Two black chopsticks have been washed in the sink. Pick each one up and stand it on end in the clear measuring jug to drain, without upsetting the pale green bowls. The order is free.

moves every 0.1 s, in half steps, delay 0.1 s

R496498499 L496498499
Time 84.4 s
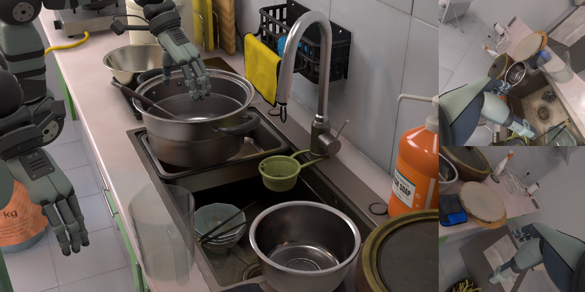C531 R441623406501600500568499426081t513490603i518589604m503590605r489590602e358588441 L477620505500600500433500574081t513510603i518411604m503411605r489410602e403574511

hold
Li501500500r500509501
R498500502 L498498502m501500500r500536496
Li502500500m502500500r502554473
Lr502545457
Lr502522461
hold
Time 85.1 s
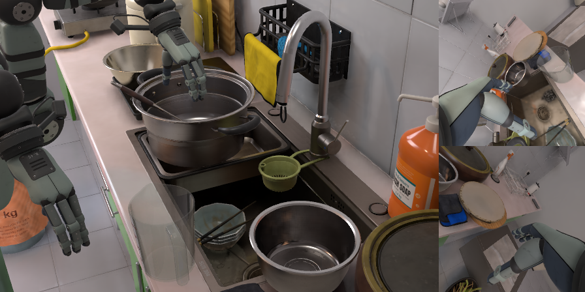C531 R441623406501600500567499426081t513490603i518589604m503590605r489590602e358588442 L478620506500600500433500574081t513510603i520411604m505411605r491466570e403574511

hold
L498500502500498500500i500501501r500499496
L501504504500490500500t500497501i500506501m500504500e494500497
L504510509498480500500t500493501i500510501m500507500
L510514514497472504500t500490501i500511500m500510500
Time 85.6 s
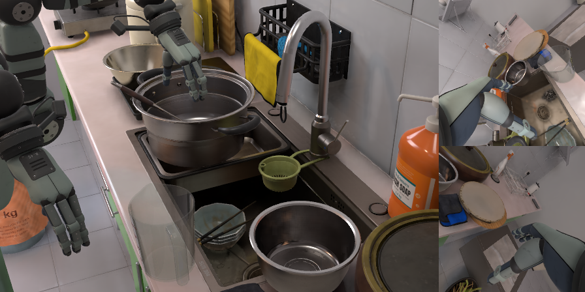C531 R441623406501600500567499426081t513490603i518589604m503590605r489590602e358588442 L478621506499600499429500570081t513509604i520416606m505413605r491466556e402574510

L515518517499466506500t500489500m500511500
L519522518499462506500t500489500i500506499m500511500
L520526514499462508500t500489500i500507500m500511500
L521526510499462508500t500489500i500510500m500511500
L523528508499462508500t500489500i500511500m500511500
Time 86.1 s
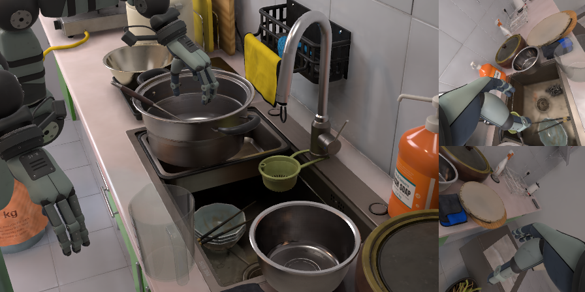C531 R441623406501600500567499426081t513490603i518589604m503590605r489590602e358588442 L483627510494600497410496543051t513493605i520429605m505429605r491466556e404576504

L524530504499464508500t500489500i500511500m500511500
L524532500498464510500t500497500i500502500m500502500r500500499
L525534496498464510500t501483496i499508498m500508497r500500498
L525534495501464508500t500501500i500502500m500502500r501500500
L524536490501462508500t500499500i500503500m500503500
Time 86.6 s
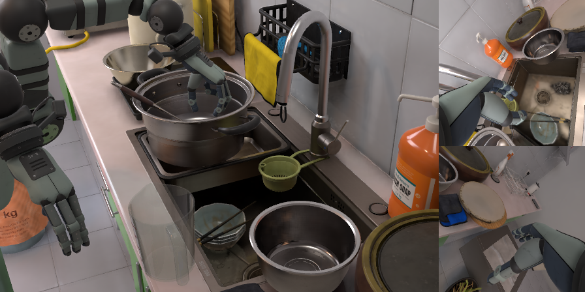C531 R441623406501600500567499426081t513490603i518589604m503590605r489590602e358588442 L491637511487599492401487510023t513477603i519441605m505441604r491466555e410580498

L523538486499462508500t500493499i500504500m500503500r501500500
L523540484499462508500t502476492i499512497m500511496r500500498
L522540482499462506500t500501500i500499500m500499500r499500500
L520542479499464506500t499509502i501496501m500496502
L516542479499464506500
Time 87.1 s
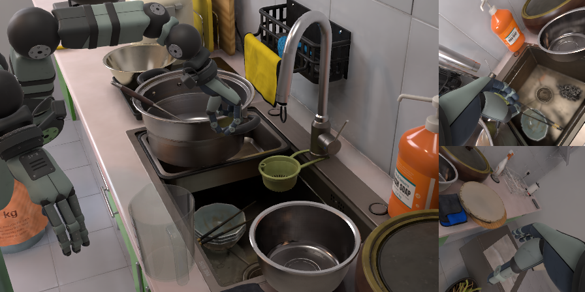C531 R441623406501600500567499426081t513490603i518589604m503590605r489590602e358588442 L498648506483598485405480475009t514468602i519447604m505446603r492466555e416586491

L514542478501462504500m500498501
L514542478502462502500
L512544478502462502500
L508546479502462502500
L506546481502462502500
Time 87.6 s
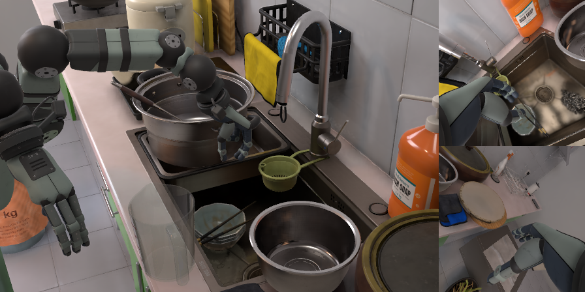C531 R441623406501600500567499426081t513490603i518589604m503590605r489590602e358588442 L502660500485597480421477443024t512479604i520443605m505442605r491466555e421592485

L503544482502462502500
L501542486502462500500
L498542489502462500500
L495542493502462500500
L492544499502462500500
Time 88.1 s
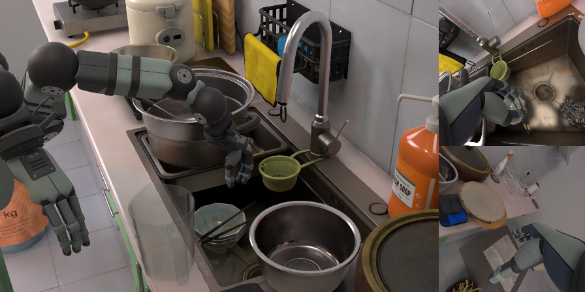C531 R441623406501600500567499426081t513490603i518589604m503590605r489590602e358588442 L503673496491597478447477419024t512479604i520443605m505442605r491466555e425598481

L489542502502462498500
L489542506502462498500
L486542510502462500500
L485540514502462500500
L485538517504462501500
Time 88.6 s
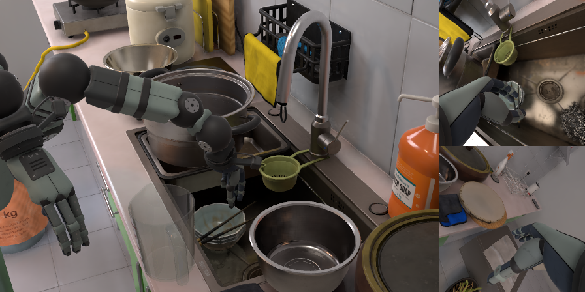C531 R441623406501600500567499426081t513490603i518589604m503590605r489590602e358588442 L501686498500598478483479404024t512479604i520443605m505442605r491466555e430602481

L482540523504462501500e524520500
L481538527502462500500e524518504
L478538531502462500500
L480538533502462500500
L479538537502462500500
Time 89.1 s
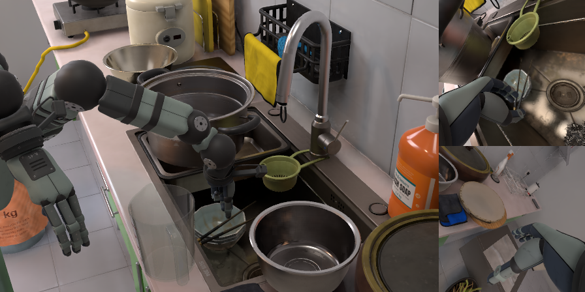C531 R441623406501600500567499426081t513490603i518589604m503590605r489590602e358588442 L496697505507598482519481404024t512479604i520443605m505442605r491466555e436606483

L477538538500462500500
L478536541500462500500
L478536543500462502500
L478536543502462502500
L480536541500464502500
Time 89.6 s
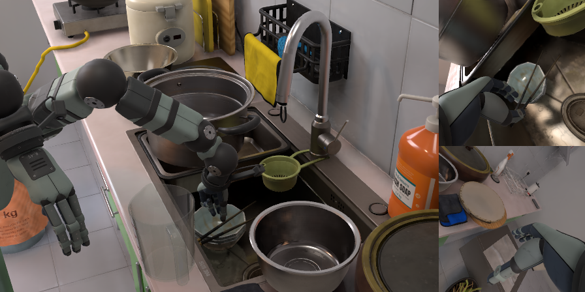C531 R441623406501600500567499426081t513490603i518589604m503590605r489590602e358588442 L491708517512598486552482416024t512479604i520443605m505442605r491466555e445608491

L483536538500464502500
L487532526500468502500
L494524513500476500500
L497512506500488500500
L498504502
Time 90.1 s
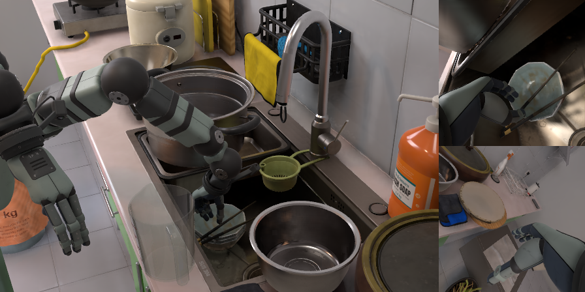C531 R441623406501600500568499426081t513490603i518589604m503590605r489590602e358588442 L489716523513599489571483432024t512479604i520443605m505442605r491466555e452611499

hold
hold
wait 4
L496498499
L494496499
hold
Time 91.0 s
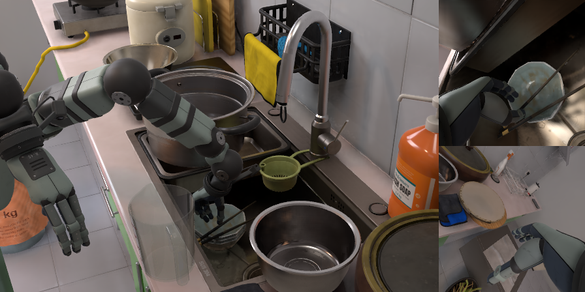C531 R441623406501600500567499426081t513490603i518589604m503590605r489590602e358588442 L489716523513599489571483432024t512479604i520443605m505442605r491466555e451611499

hold
hold
L498508502t500497500i500503500m500504500
L496516501t500495500i500505500m500505500
L496520499
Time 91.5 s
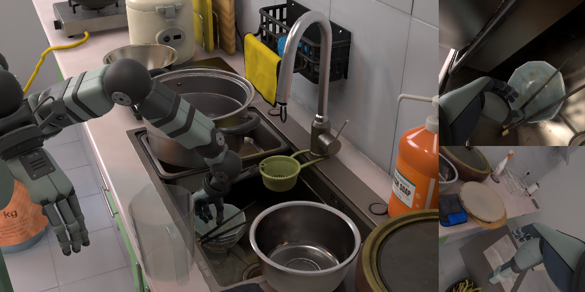C531 R441623406501600500567499426081t513490603i518589604m503590605r489590602e358588442 L488718523513599489571483432020t512477604i520445605m505445605r491466555e452613499

L498520500500500498500t501496499i500502499m500502499
L500516500t502486496i499507498m500507497r500500498
L498512500t500499500i500501500m500501500r501500500e505516495
L498506500t500495499i499503500m500503500e503512494
Lt499500500r500500499e502506498
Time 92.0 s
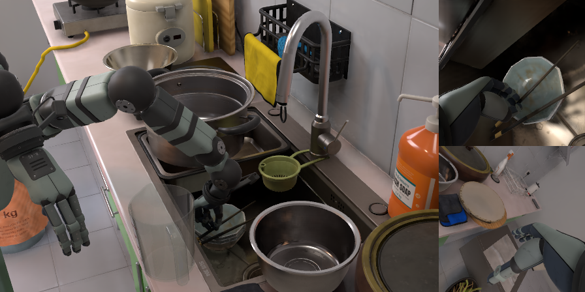C531 R441623406501600500567499426081t513490603i518589604m503590605r489590602e358588442 L489722523514598489571482432006t513469603i519450605m505450604r492466555e453616498

Lt499504502i500498501m500498501r500500501
hold
Lt500505502r500500501
Lt500502500
hold
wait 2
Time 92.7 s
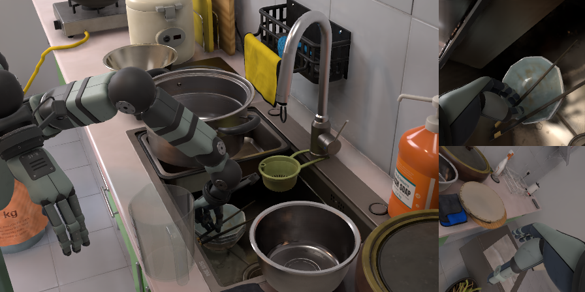C531 R441623406501600500567499426081t513490603i518589604m503590605r489590602e358588442 L489722523514598489571482432013t512474604i519448606m505448605r492466555e453616498

hold
Lt500496500i500504500m500504500
Lt500495500i500506500m500505500
Li500506500m500505500
Lt500495500i500507500m500505500
Lt500499500i500506499m500505500
Lt500498499i500503499m500501499
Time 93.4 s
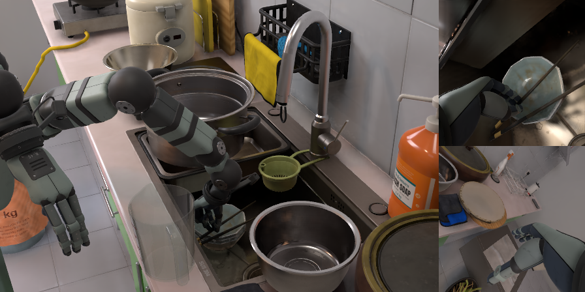C531 R441623406501600500567499426081t513490603i518589604m503590605r489590602e358588442 L489722523514598489571482432003t512470605i520455606m505454606r492466555e453616498

Lt501493497i499503498m500502498r500500499
Lt502487496i499503498m500503497r500500497
Lt502488496i499505498m499505498
Lm499505498
Lt501491497r500500498
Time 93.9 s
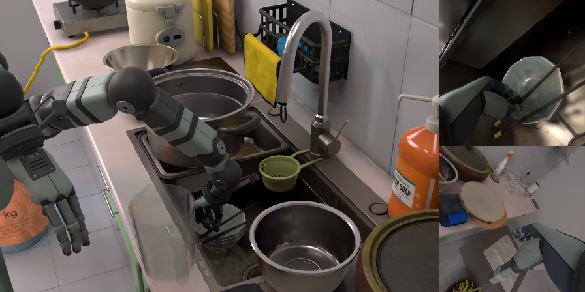C531 R441623406501600500567499426081t513490603i518589604m503590605r489590602e358588442 L489722523514598489571482432002t513468604i520454606m505454605r492466553e453616498

Lr500500498
Lr500500498
hold
Lr500500498
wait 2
L498476500498500502500i498506497r500499498
L501454494495502503500
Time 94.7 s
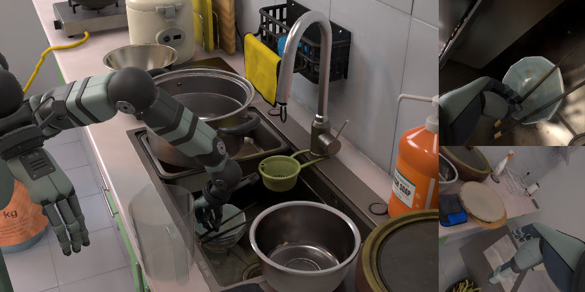C531 R441623406501600500567499426081t513490603i518589604m503590605r489590602e358588442 L489720523513598488571482432002t512469604i520455606m505454605r492466549e453615499

L517444477490508510500
L530444457482514519500
L536444446476516522500i499506498r500499499
L533442443474518522500
L527434442472518521500
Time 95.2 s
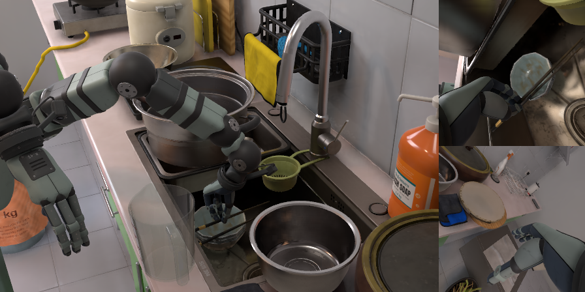C531 R442623406501600500568499426081t513490603i518589604m503590605r489590602e358588442 L497704509493595469564481426002t512469604i520455605m505454605r492464547e454611507

L519426440472516521500
L511418443470514519500
L502412445470514517500
L491406448471510515500
L483404450473508513500
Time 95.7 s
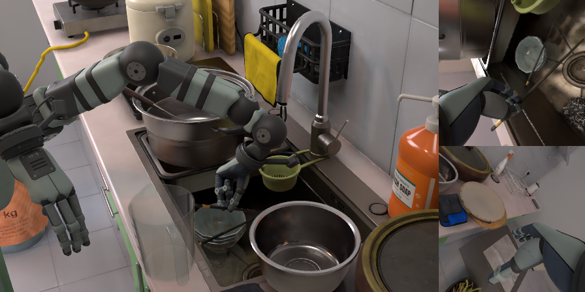C531 R441623406501600500568499426081t513490603i518589604m503590605r489590602e358588441 L498682494475582449560472425002t512469604i521455605m505454605r492464547e456609520

L474404455475504512500
L467404459476502510500
L460404462478498510500
L456404465480496509500
L449406466484494507500
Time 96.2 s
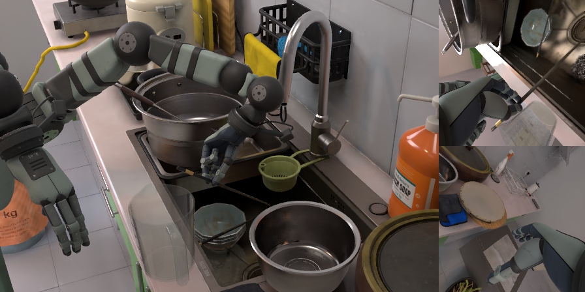C531 R441623406501600500567499426081t513490603i518589604m503590605r489590602e358588441 L488653482467565432563461433002t512469604i521455605m505454605r492464547e452601530

L445408467486492508500
L443410467490490508500e475472526
L441410465492488509500e476476522
L438412460494484509500e479482516
L437416456498482512500e484488509
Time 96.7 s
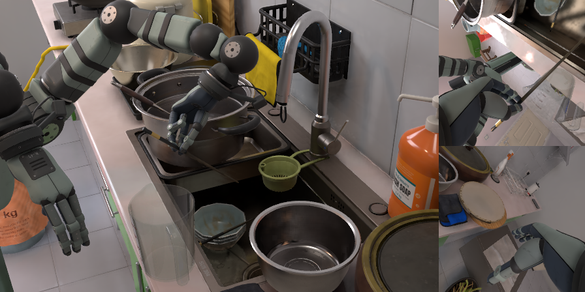C531 R441623406501600500567499426081t513490603i518589604m503590605r489590602e358588441 L474631473471558424572461442002t512469604i521455605m505454605r492464547e444594538

L438424448503480517500e494492489
L445432437508478522500e504498466
R496500499 L459452423511480527500
L476472418511484528500
L491488429505488527500
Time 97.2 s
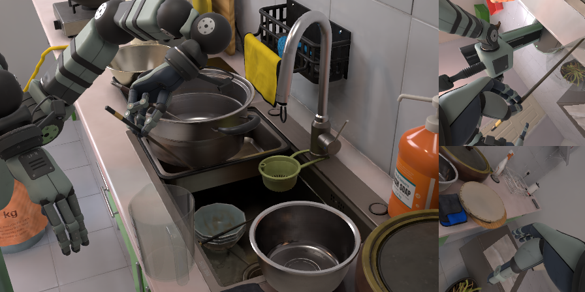C531 R441623405501600500567499426081t513490603i518589604m503590605r489590602e358588441 L462615452472558424588484456002t512469604i521455605m505454605r492464547e446594527

L495496448500492522500
L496500475497496514500
hold
L496498501
hold
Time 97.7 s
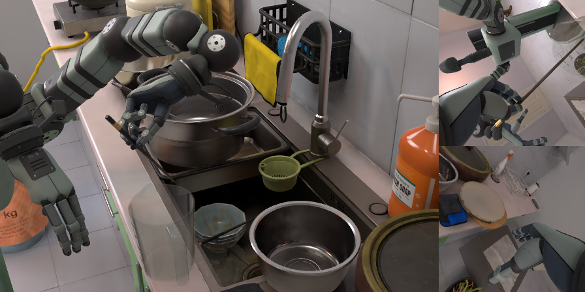C531 R441623406501600500568499426081t513490603i518589604m503590605r489590602e358588442 L462615447469555422591492458002t512469604i521455605m505454605r492464547e449598521

hold
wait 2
L496498499
hold
Lt502490497i498507498m500506497
hold
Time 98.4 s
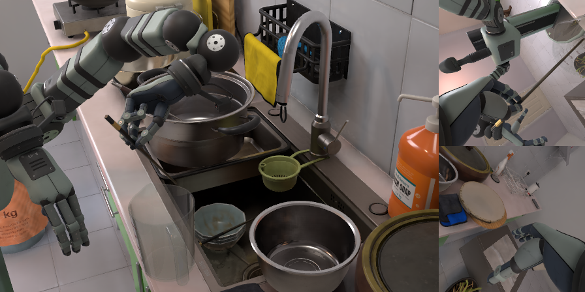C531 R441623406501600500567499426081t513490603i518589604m503590605r489590602e358588442 L462615447469555422590492458002t512469604i521455605m505454605r492464547e449598521

hold
L496522499501498506500
L498546500502496513500
L501568504497498514500
L504582509492500511500
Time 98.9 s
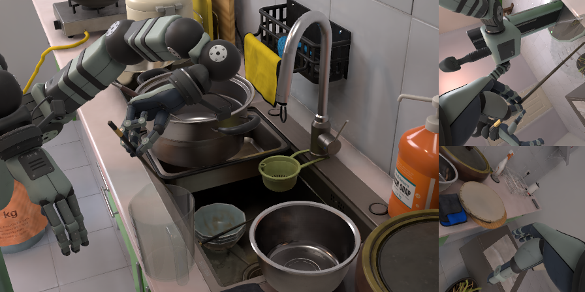C531 R441623406501600500567499426081t513490603i518589604m503590605r489590602e358588442 L462622447467553422591497460002t513469604i520455606m505454605r492464547e453604523

L504588513490502508500
L503588515489504506500
L501584514489504506500
L502574513491502506500
L500558510493502505500
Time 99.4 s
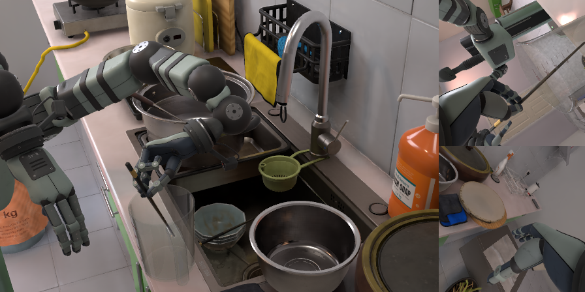C531 R441623406501600500567499426081t513490603i518589604m503590605r489590602e358588441 L464646450461542418591501458002t513469604i520455606m505454605r492464547e461619530

L499540508494502501500
L497520504
L498504502500500500500
hold
hold
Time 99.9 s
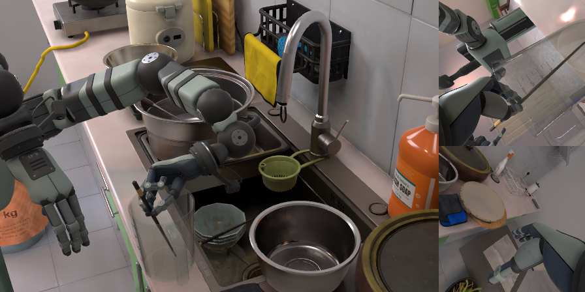C531 R441623406501600500568499426081t513490603i518589604m503590605r489590602e358588441 L464653451460539417590500457002t513469604i520455606m505454605r492464547e462622531

hold
hold
hold
L496496501
hold
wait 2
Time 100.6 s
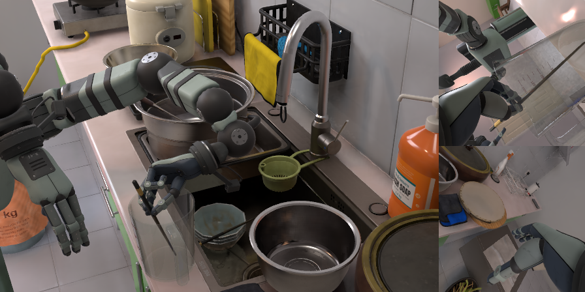C531 R441623406501600500567499426081t513490603i518589604m503590605r489590602e358588441 L464653452460539417590500457002t513469604i520455606m505454605r492464547e462622531

L496500499t501495499i499503499m500502499
Lt500499500i500501500m500501500
L496500501t500501500i500499500m500499500
L497498504e501502504
L505480517t500501500i500499500m500499500
L512462533500502498500i500498500m500498500
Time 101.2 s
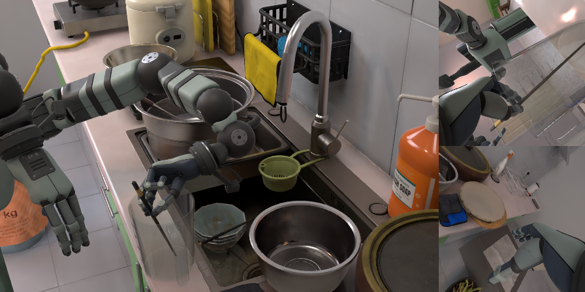C531 R441623406501600500567499426081t513490603i518589604m503590605r489590602e358588441 L465652453460539417590501457005t512471605i520454606m506453605r492464547e462621533

L515448554508502487500t500505500i500495500m500495500
L514446568514504478500t500508500i500490500m500492500r500501504
L516460576517504473500t500508500i500490500m500491500r500501505
L522488577518504469500t500505500r500500506
L529516574520506469500t500502500r500501505
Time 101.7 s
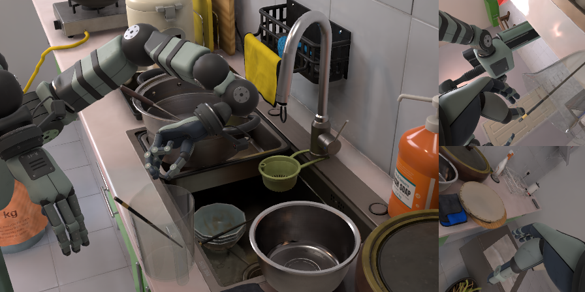C531 R441623406501600500567499426081t513490603i518589604m503590605r489590602e358588441 L471642471467556424588488453023t512479605i520443606m506443605r492465551e451602538

L536538572522508471500r500501504
L541556566523510476500
L542566561522510478500
L539574554522510480500
L534578549522512482500
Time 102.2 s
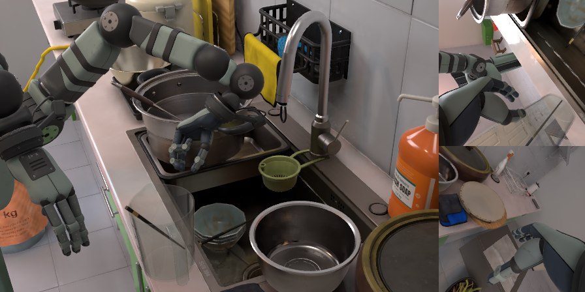C531 R441623406501600500568499426081t513490603i518589604m503590605r489590602e358588441 L483658489476576439579479442025t512480605i520442606m506442605r492466555e446595528

L529582544523512484500
L523586541523510484500
L517590540523510486500
L509590538523510486500
L500592535523510486500
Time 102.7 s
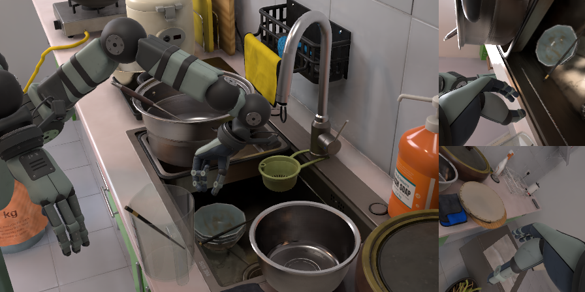C531 R441623406501600500567499426081t513490603i518589604m503590605r489590602e358588441 L489683501481589459570483430025t512480605i520442606m506442605r492466555e450600516

L488592532523508484500
L477592528524506482500
L469588525524506480500e500520455
L466578518526508478500e495520448
L470566511525508476500e493520450
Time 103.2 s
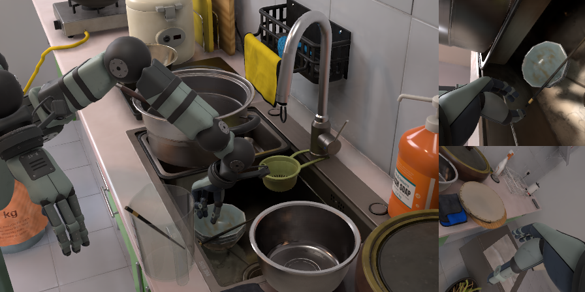C531 R441623406501600500567499426081t513490603i518589604m503590605r489590602e358588441 L485706509493598479563488423025t512480605i520442606m506442605r492466555e451606505

L479546504520508479500
L487528502515506484500
L494512501
L498504500502500498500
hold
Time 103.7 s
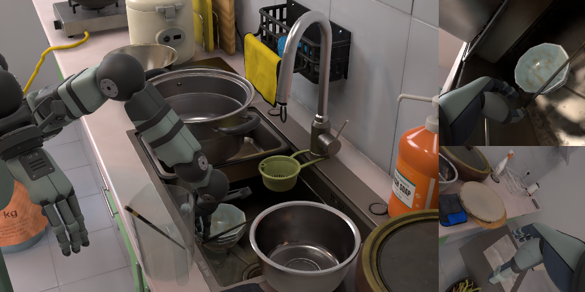C531 R441623406501600500567499426081t513490603i518589604m503590605r489590602e358588442 L482716510506600493557491418025t512480605i520442606m506442605r492466555e449609498

hold
hold
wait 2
L500512502500500498500t500495500i500505500m500504500
L504528503501500496500t501496499i499504499m500502499
L504528501t501491498i499506499m500504499r500500499
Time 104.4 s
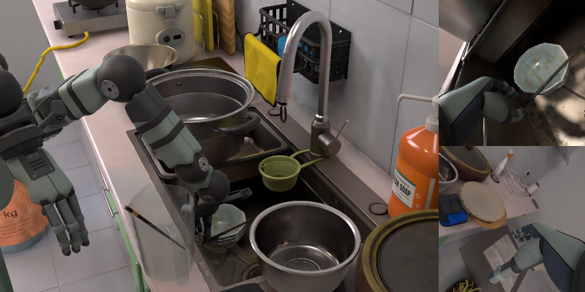C531 R441623406501600500567499426081t513490603i518589604m503590605r489590602e358588442 L482719510507600494557491419019t512477605i520446606m506445605r492466555e451611498

L502518500t500497500i500502500m500502500r500500501
L498508500t500498500i500502500m500501500r499500500
Lt500496499i500503499m500502499r500500499
Lt500501500i500500499m499500500r500501500
Li500498500m500501500r500500501
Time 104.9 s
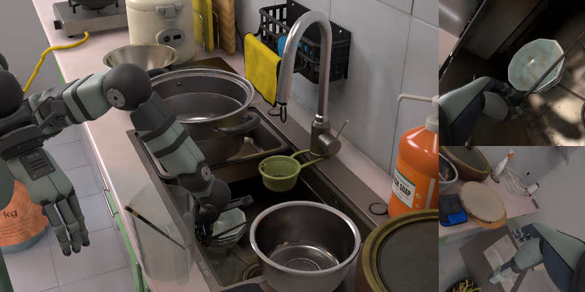C531 R441623406501600500567499426081t513490603i518589604m503590605r489590602e358588442 L483722510507600494557491419010t513471604i520450605m505447604r492466555e452613497

Lm500500501r500500501
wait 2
L498500500
hold
L498500500
hold
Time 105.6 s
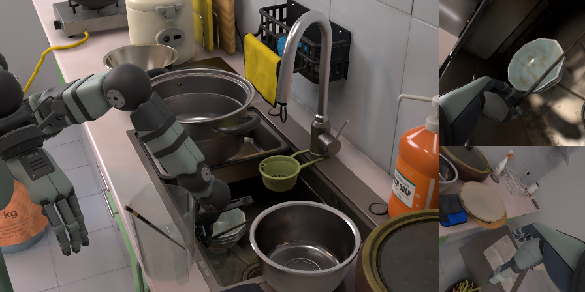C531 R441623406501600500567499426081t513490603i518589604m503590605r489590602e358588442 L483722510507600494557491419014t513474604i520447605m505447605r492466556e452614497

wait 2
Lt500497500i500503500m500504500
Lt500496500i500504500m500505500
Li500505500m500505500
Lt500496500i500505500m500505500
Lt500497500i500505500m500505500
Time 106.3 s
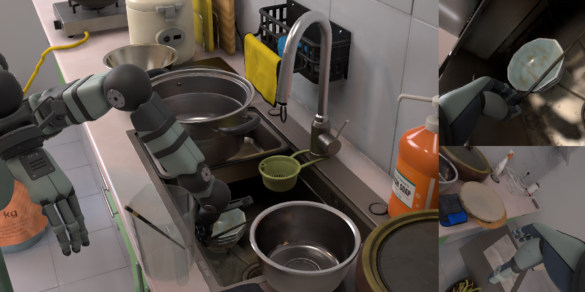C531 R441623406501600500567499426081t513490603i518589604m503590605r489590602e358588442 L483722510507600494557491419006t513470604i520452605m505452605r492466556e452614497

Lt500496500i500505500m500506500
Lt500499500i500501500m500501500
Lt500494498i499502499m499502498r500500499
Lt501489496i499504498m499504497r500500497
Lt501489496
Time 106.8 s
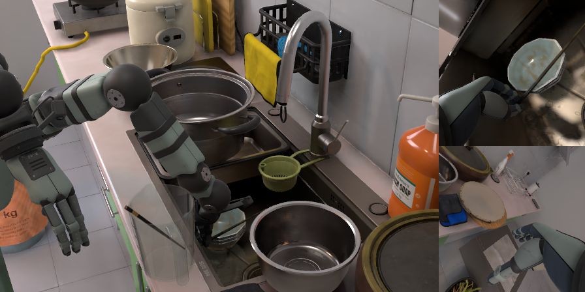C531 R441623406501600500567499426081t513490603i518589604m503590605r489590602e358588442 L483722510507600494557491419002t513469604i520454606m505454606r492466554e452614497

Lt501489496i499506498m500506497
Lr500500498
Lr500500498
Lr500500498
hold
Lr500500498
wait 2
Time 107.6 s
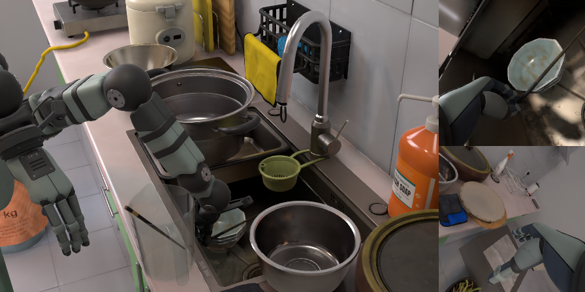C531 R441623406501600500567499426081t513490603i518589604m503590605r489590602e358588442 L483722510507600494557491419002t513469604i520454606m506454605r492466549e452614497

L498478500r500499498
L500456498497500504500
L514446490486500510500
L530444479475498516500
L538434468470500519500r500499499
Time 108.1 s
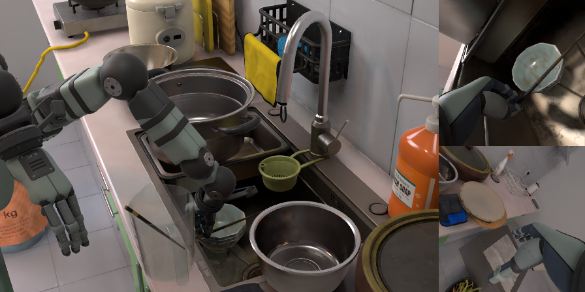C531 R441623406501600500567499426081t513490603i518589604m503590605r489590602e358588442 L487710506498598481559486420002t513469604i520454606m506454605r492465548e451608502

L542422461468502519500
L534412458467502516500
L526406456467500514500
L516402456472498511500
L506400458474496509500
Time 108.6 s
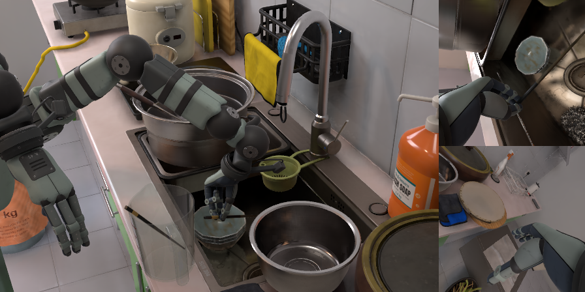C531 R441623406501600500568499426081t513490603i518589604m503590605r489590602e358588441 L495685494486588454562472427002t513469604i520454606m506454605r492464547e452603514

L493400458476494508500
L485400461478492508500
L477400461480490507500
L471402460485488505500
L465404459487488506500
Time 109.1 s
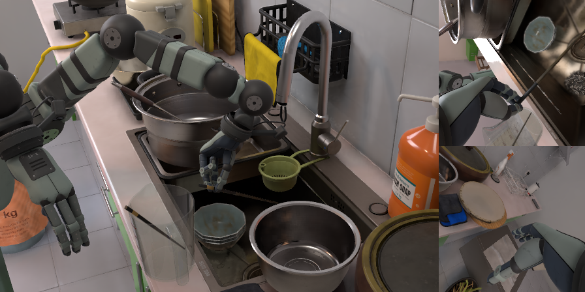C531 R441623406501600500567499426081t513490603i518589604m503590605r489590602e358588441 L491661483485578439569464437002t513469604i520454606m506454605r492464547e447596523

L459404458489488506500e482478529
L453408459490488508500
L451410458492488509500
L447414456494486509500
L444414451494486509500
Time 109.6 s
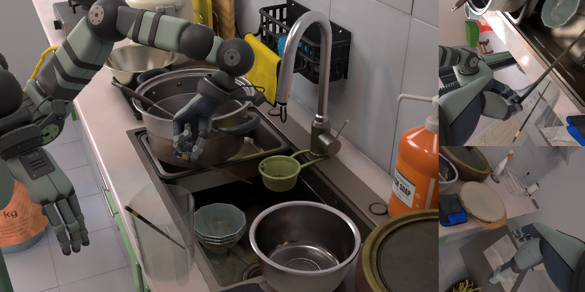C531 R441623406501600500567499426081t513490603i518589604m503590605r489590602e358588441 L477633470488571431579465451002t513469604i520454606m506454605r492464547e441589529

L443418447496488509500
L441422444498488512500
L442430439497490516500
L443434433497490518500
L447442425494490523500e516516458
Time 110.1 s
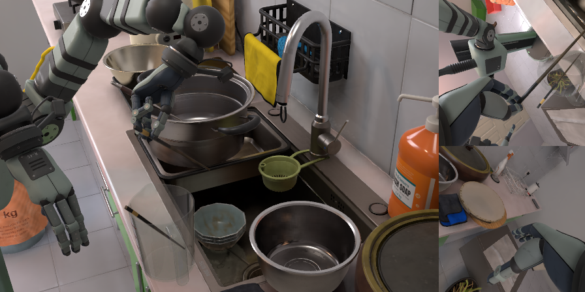C531 R441623406501600500567499426081t513490603i518589604m503590605r489590602e358588441 L462614453486568428588475460002t513469604i520454606m506454605r492464547e439588524

L453452424489490524500e522524455
L468468441488492522500e524526468
L481482462487494518500e523524484
L491492484490496510500e517516495
Le507508497
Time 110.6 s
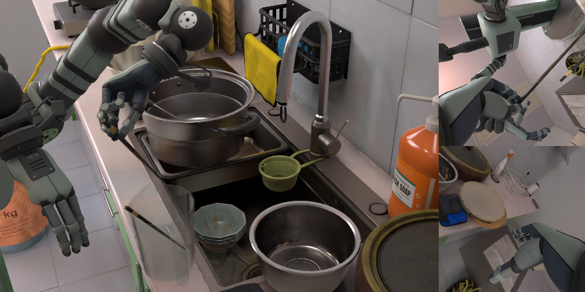C531 R441623406501600500568499426081t513490603i518589604m503590605r489590602e358587442 L456608441481558421594487467002t513469604i520454606m506454605r492464547e444593518

L496498501498500500500
hold
L496504499
L501530504500504502500
L506560509499510506500
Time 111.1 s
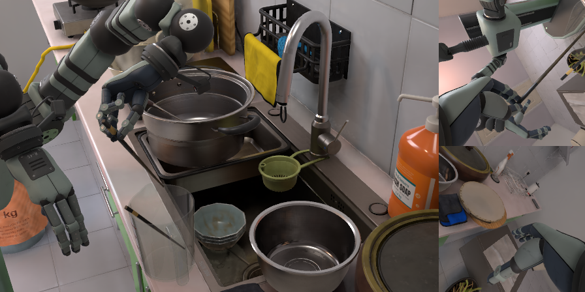C531 R441623406501600500567499426081t513490603i518589604m503590605r489590602e358588442 L457612442478557421593488466002t513469604i520454606m506454605r492464547e445595519

L508586514497510508500
L505600515491508506500
L503604519489506506500
L501598518489506506500
L499576514491504504500
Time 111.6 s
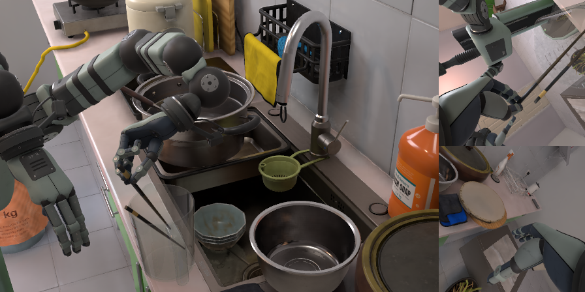C531 R441623406501600500568499426081t513490603i518589604m503590605r489590602e358588442 L459636446470549418591490460002t513469604i520454606m506454605r492464547e458611528

L497554508493504503500
L495526503498502502500
L496506501
hold
hold
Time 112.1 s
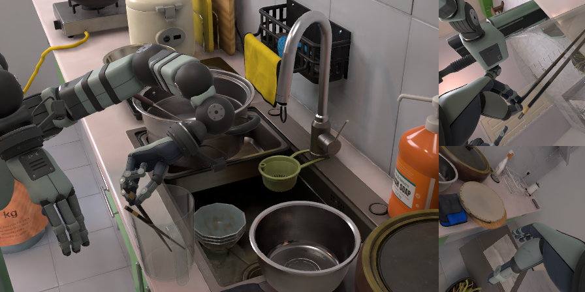C531 R441623406501600500567499426081t513490603i518589604m503590605r489590602e358587441 L459643447468546417591491459002t513469604i520454606m506454605r492464547e461617531

L498500502t501493498i499505498m499504499
Lt500498499i500502499m500501499
L496500499t500501500i500499500m500499500
L496498501
L499488508i500499500m500499500
L503474519t500501500i500499500m500499500
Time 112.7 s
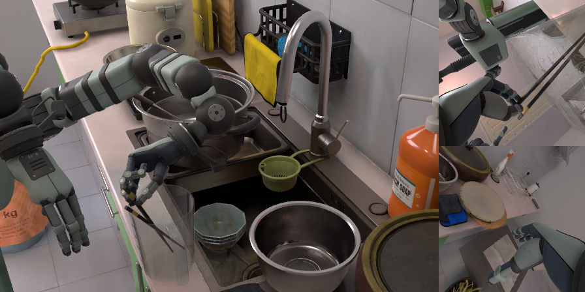C531 R441623406501600500567499426081t513490603i518589604m503590605r489590602e358588441 L459643447468547418591491459005t513470604i520453606m506453606r492464547e460616531

L505454525t500503500i500497500m500497500
L507438530t500508500i500492500m500492500r500501502
L507430528t500510500i500490500m500490500r500501504
L504430523t500511500i500488500m500488500r500501504
L503444517t500512500i500489500m500488500r500501505
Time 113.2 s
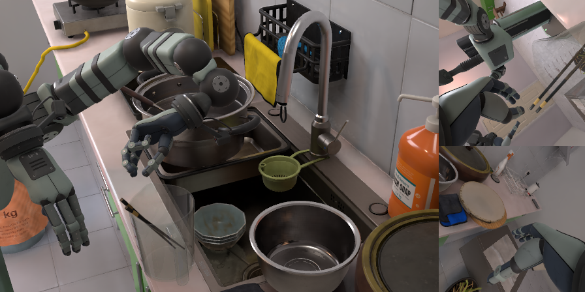C531 R441623406501600500567499426081t513490603i518589604m503590605r489590602e358588441 L462629454468547417591491459021t513478604i520444606m506444606r492465550e454605533

L502460513t500512500i500489500m500488500r500501505
L499478506t500512500i500489500m500489500
Lt500512500i500489500m500489500
Lt500512500i500488500m500489500
Lt500512500i500488500m500489500
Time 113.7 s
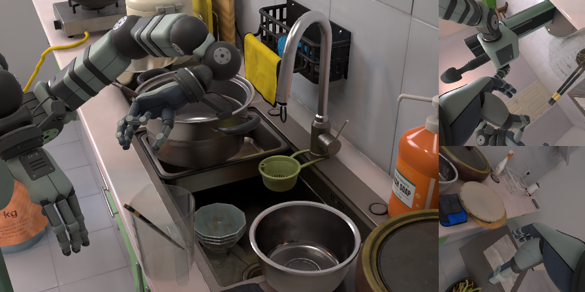C531 R441623406501600500567499426081t513490603i518589604m503590605r489590602e358588441 L462622456468547418591491459060t513497605i520425606m506425606r492466555e452602532

Lt500512499i500489499m500489499
Lt500509499i499491499m500489500
Li500493499
Li500496499
hold
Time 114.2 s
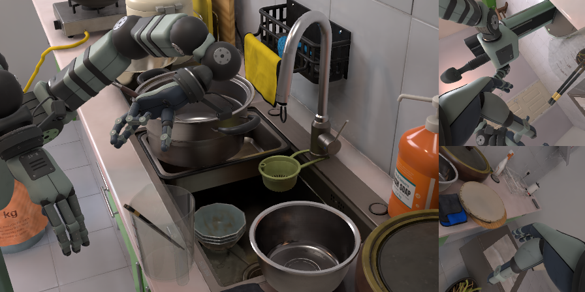C531 R441623406501600500568499426081t513490603i518589604m503590605r489590602e358588441 L462622456468547418591491459081t513510603i520412605m506411606r492466555e452602532

hold
hold
hold
hold
hold
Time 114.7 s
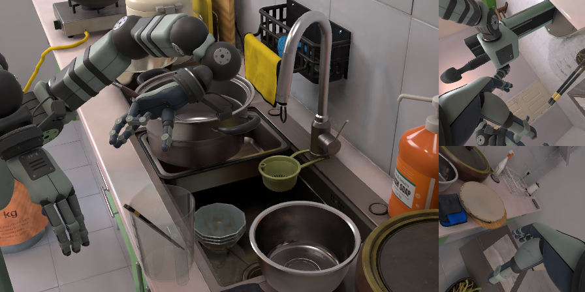C531 R441623406501600500567499426081t513490603i518589604m503590605r489590602e358588441 L462622456468547418591491459081t513510603i520411604m506411606r492466555e452602532

hold
hold
hold
hold
hold
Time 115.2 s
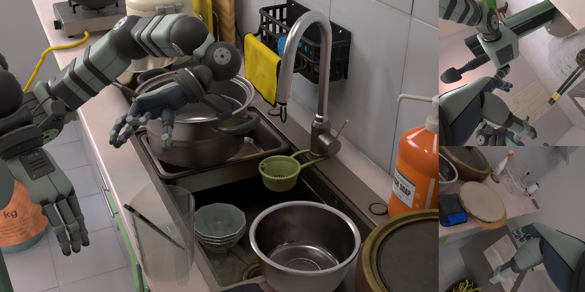C531 R441623406501600500567499426081t513490603i518589604m503590605r489590602e358588441 L462622456468547418591491459081t513510603i520411604m506411606r492466555e452602532

done
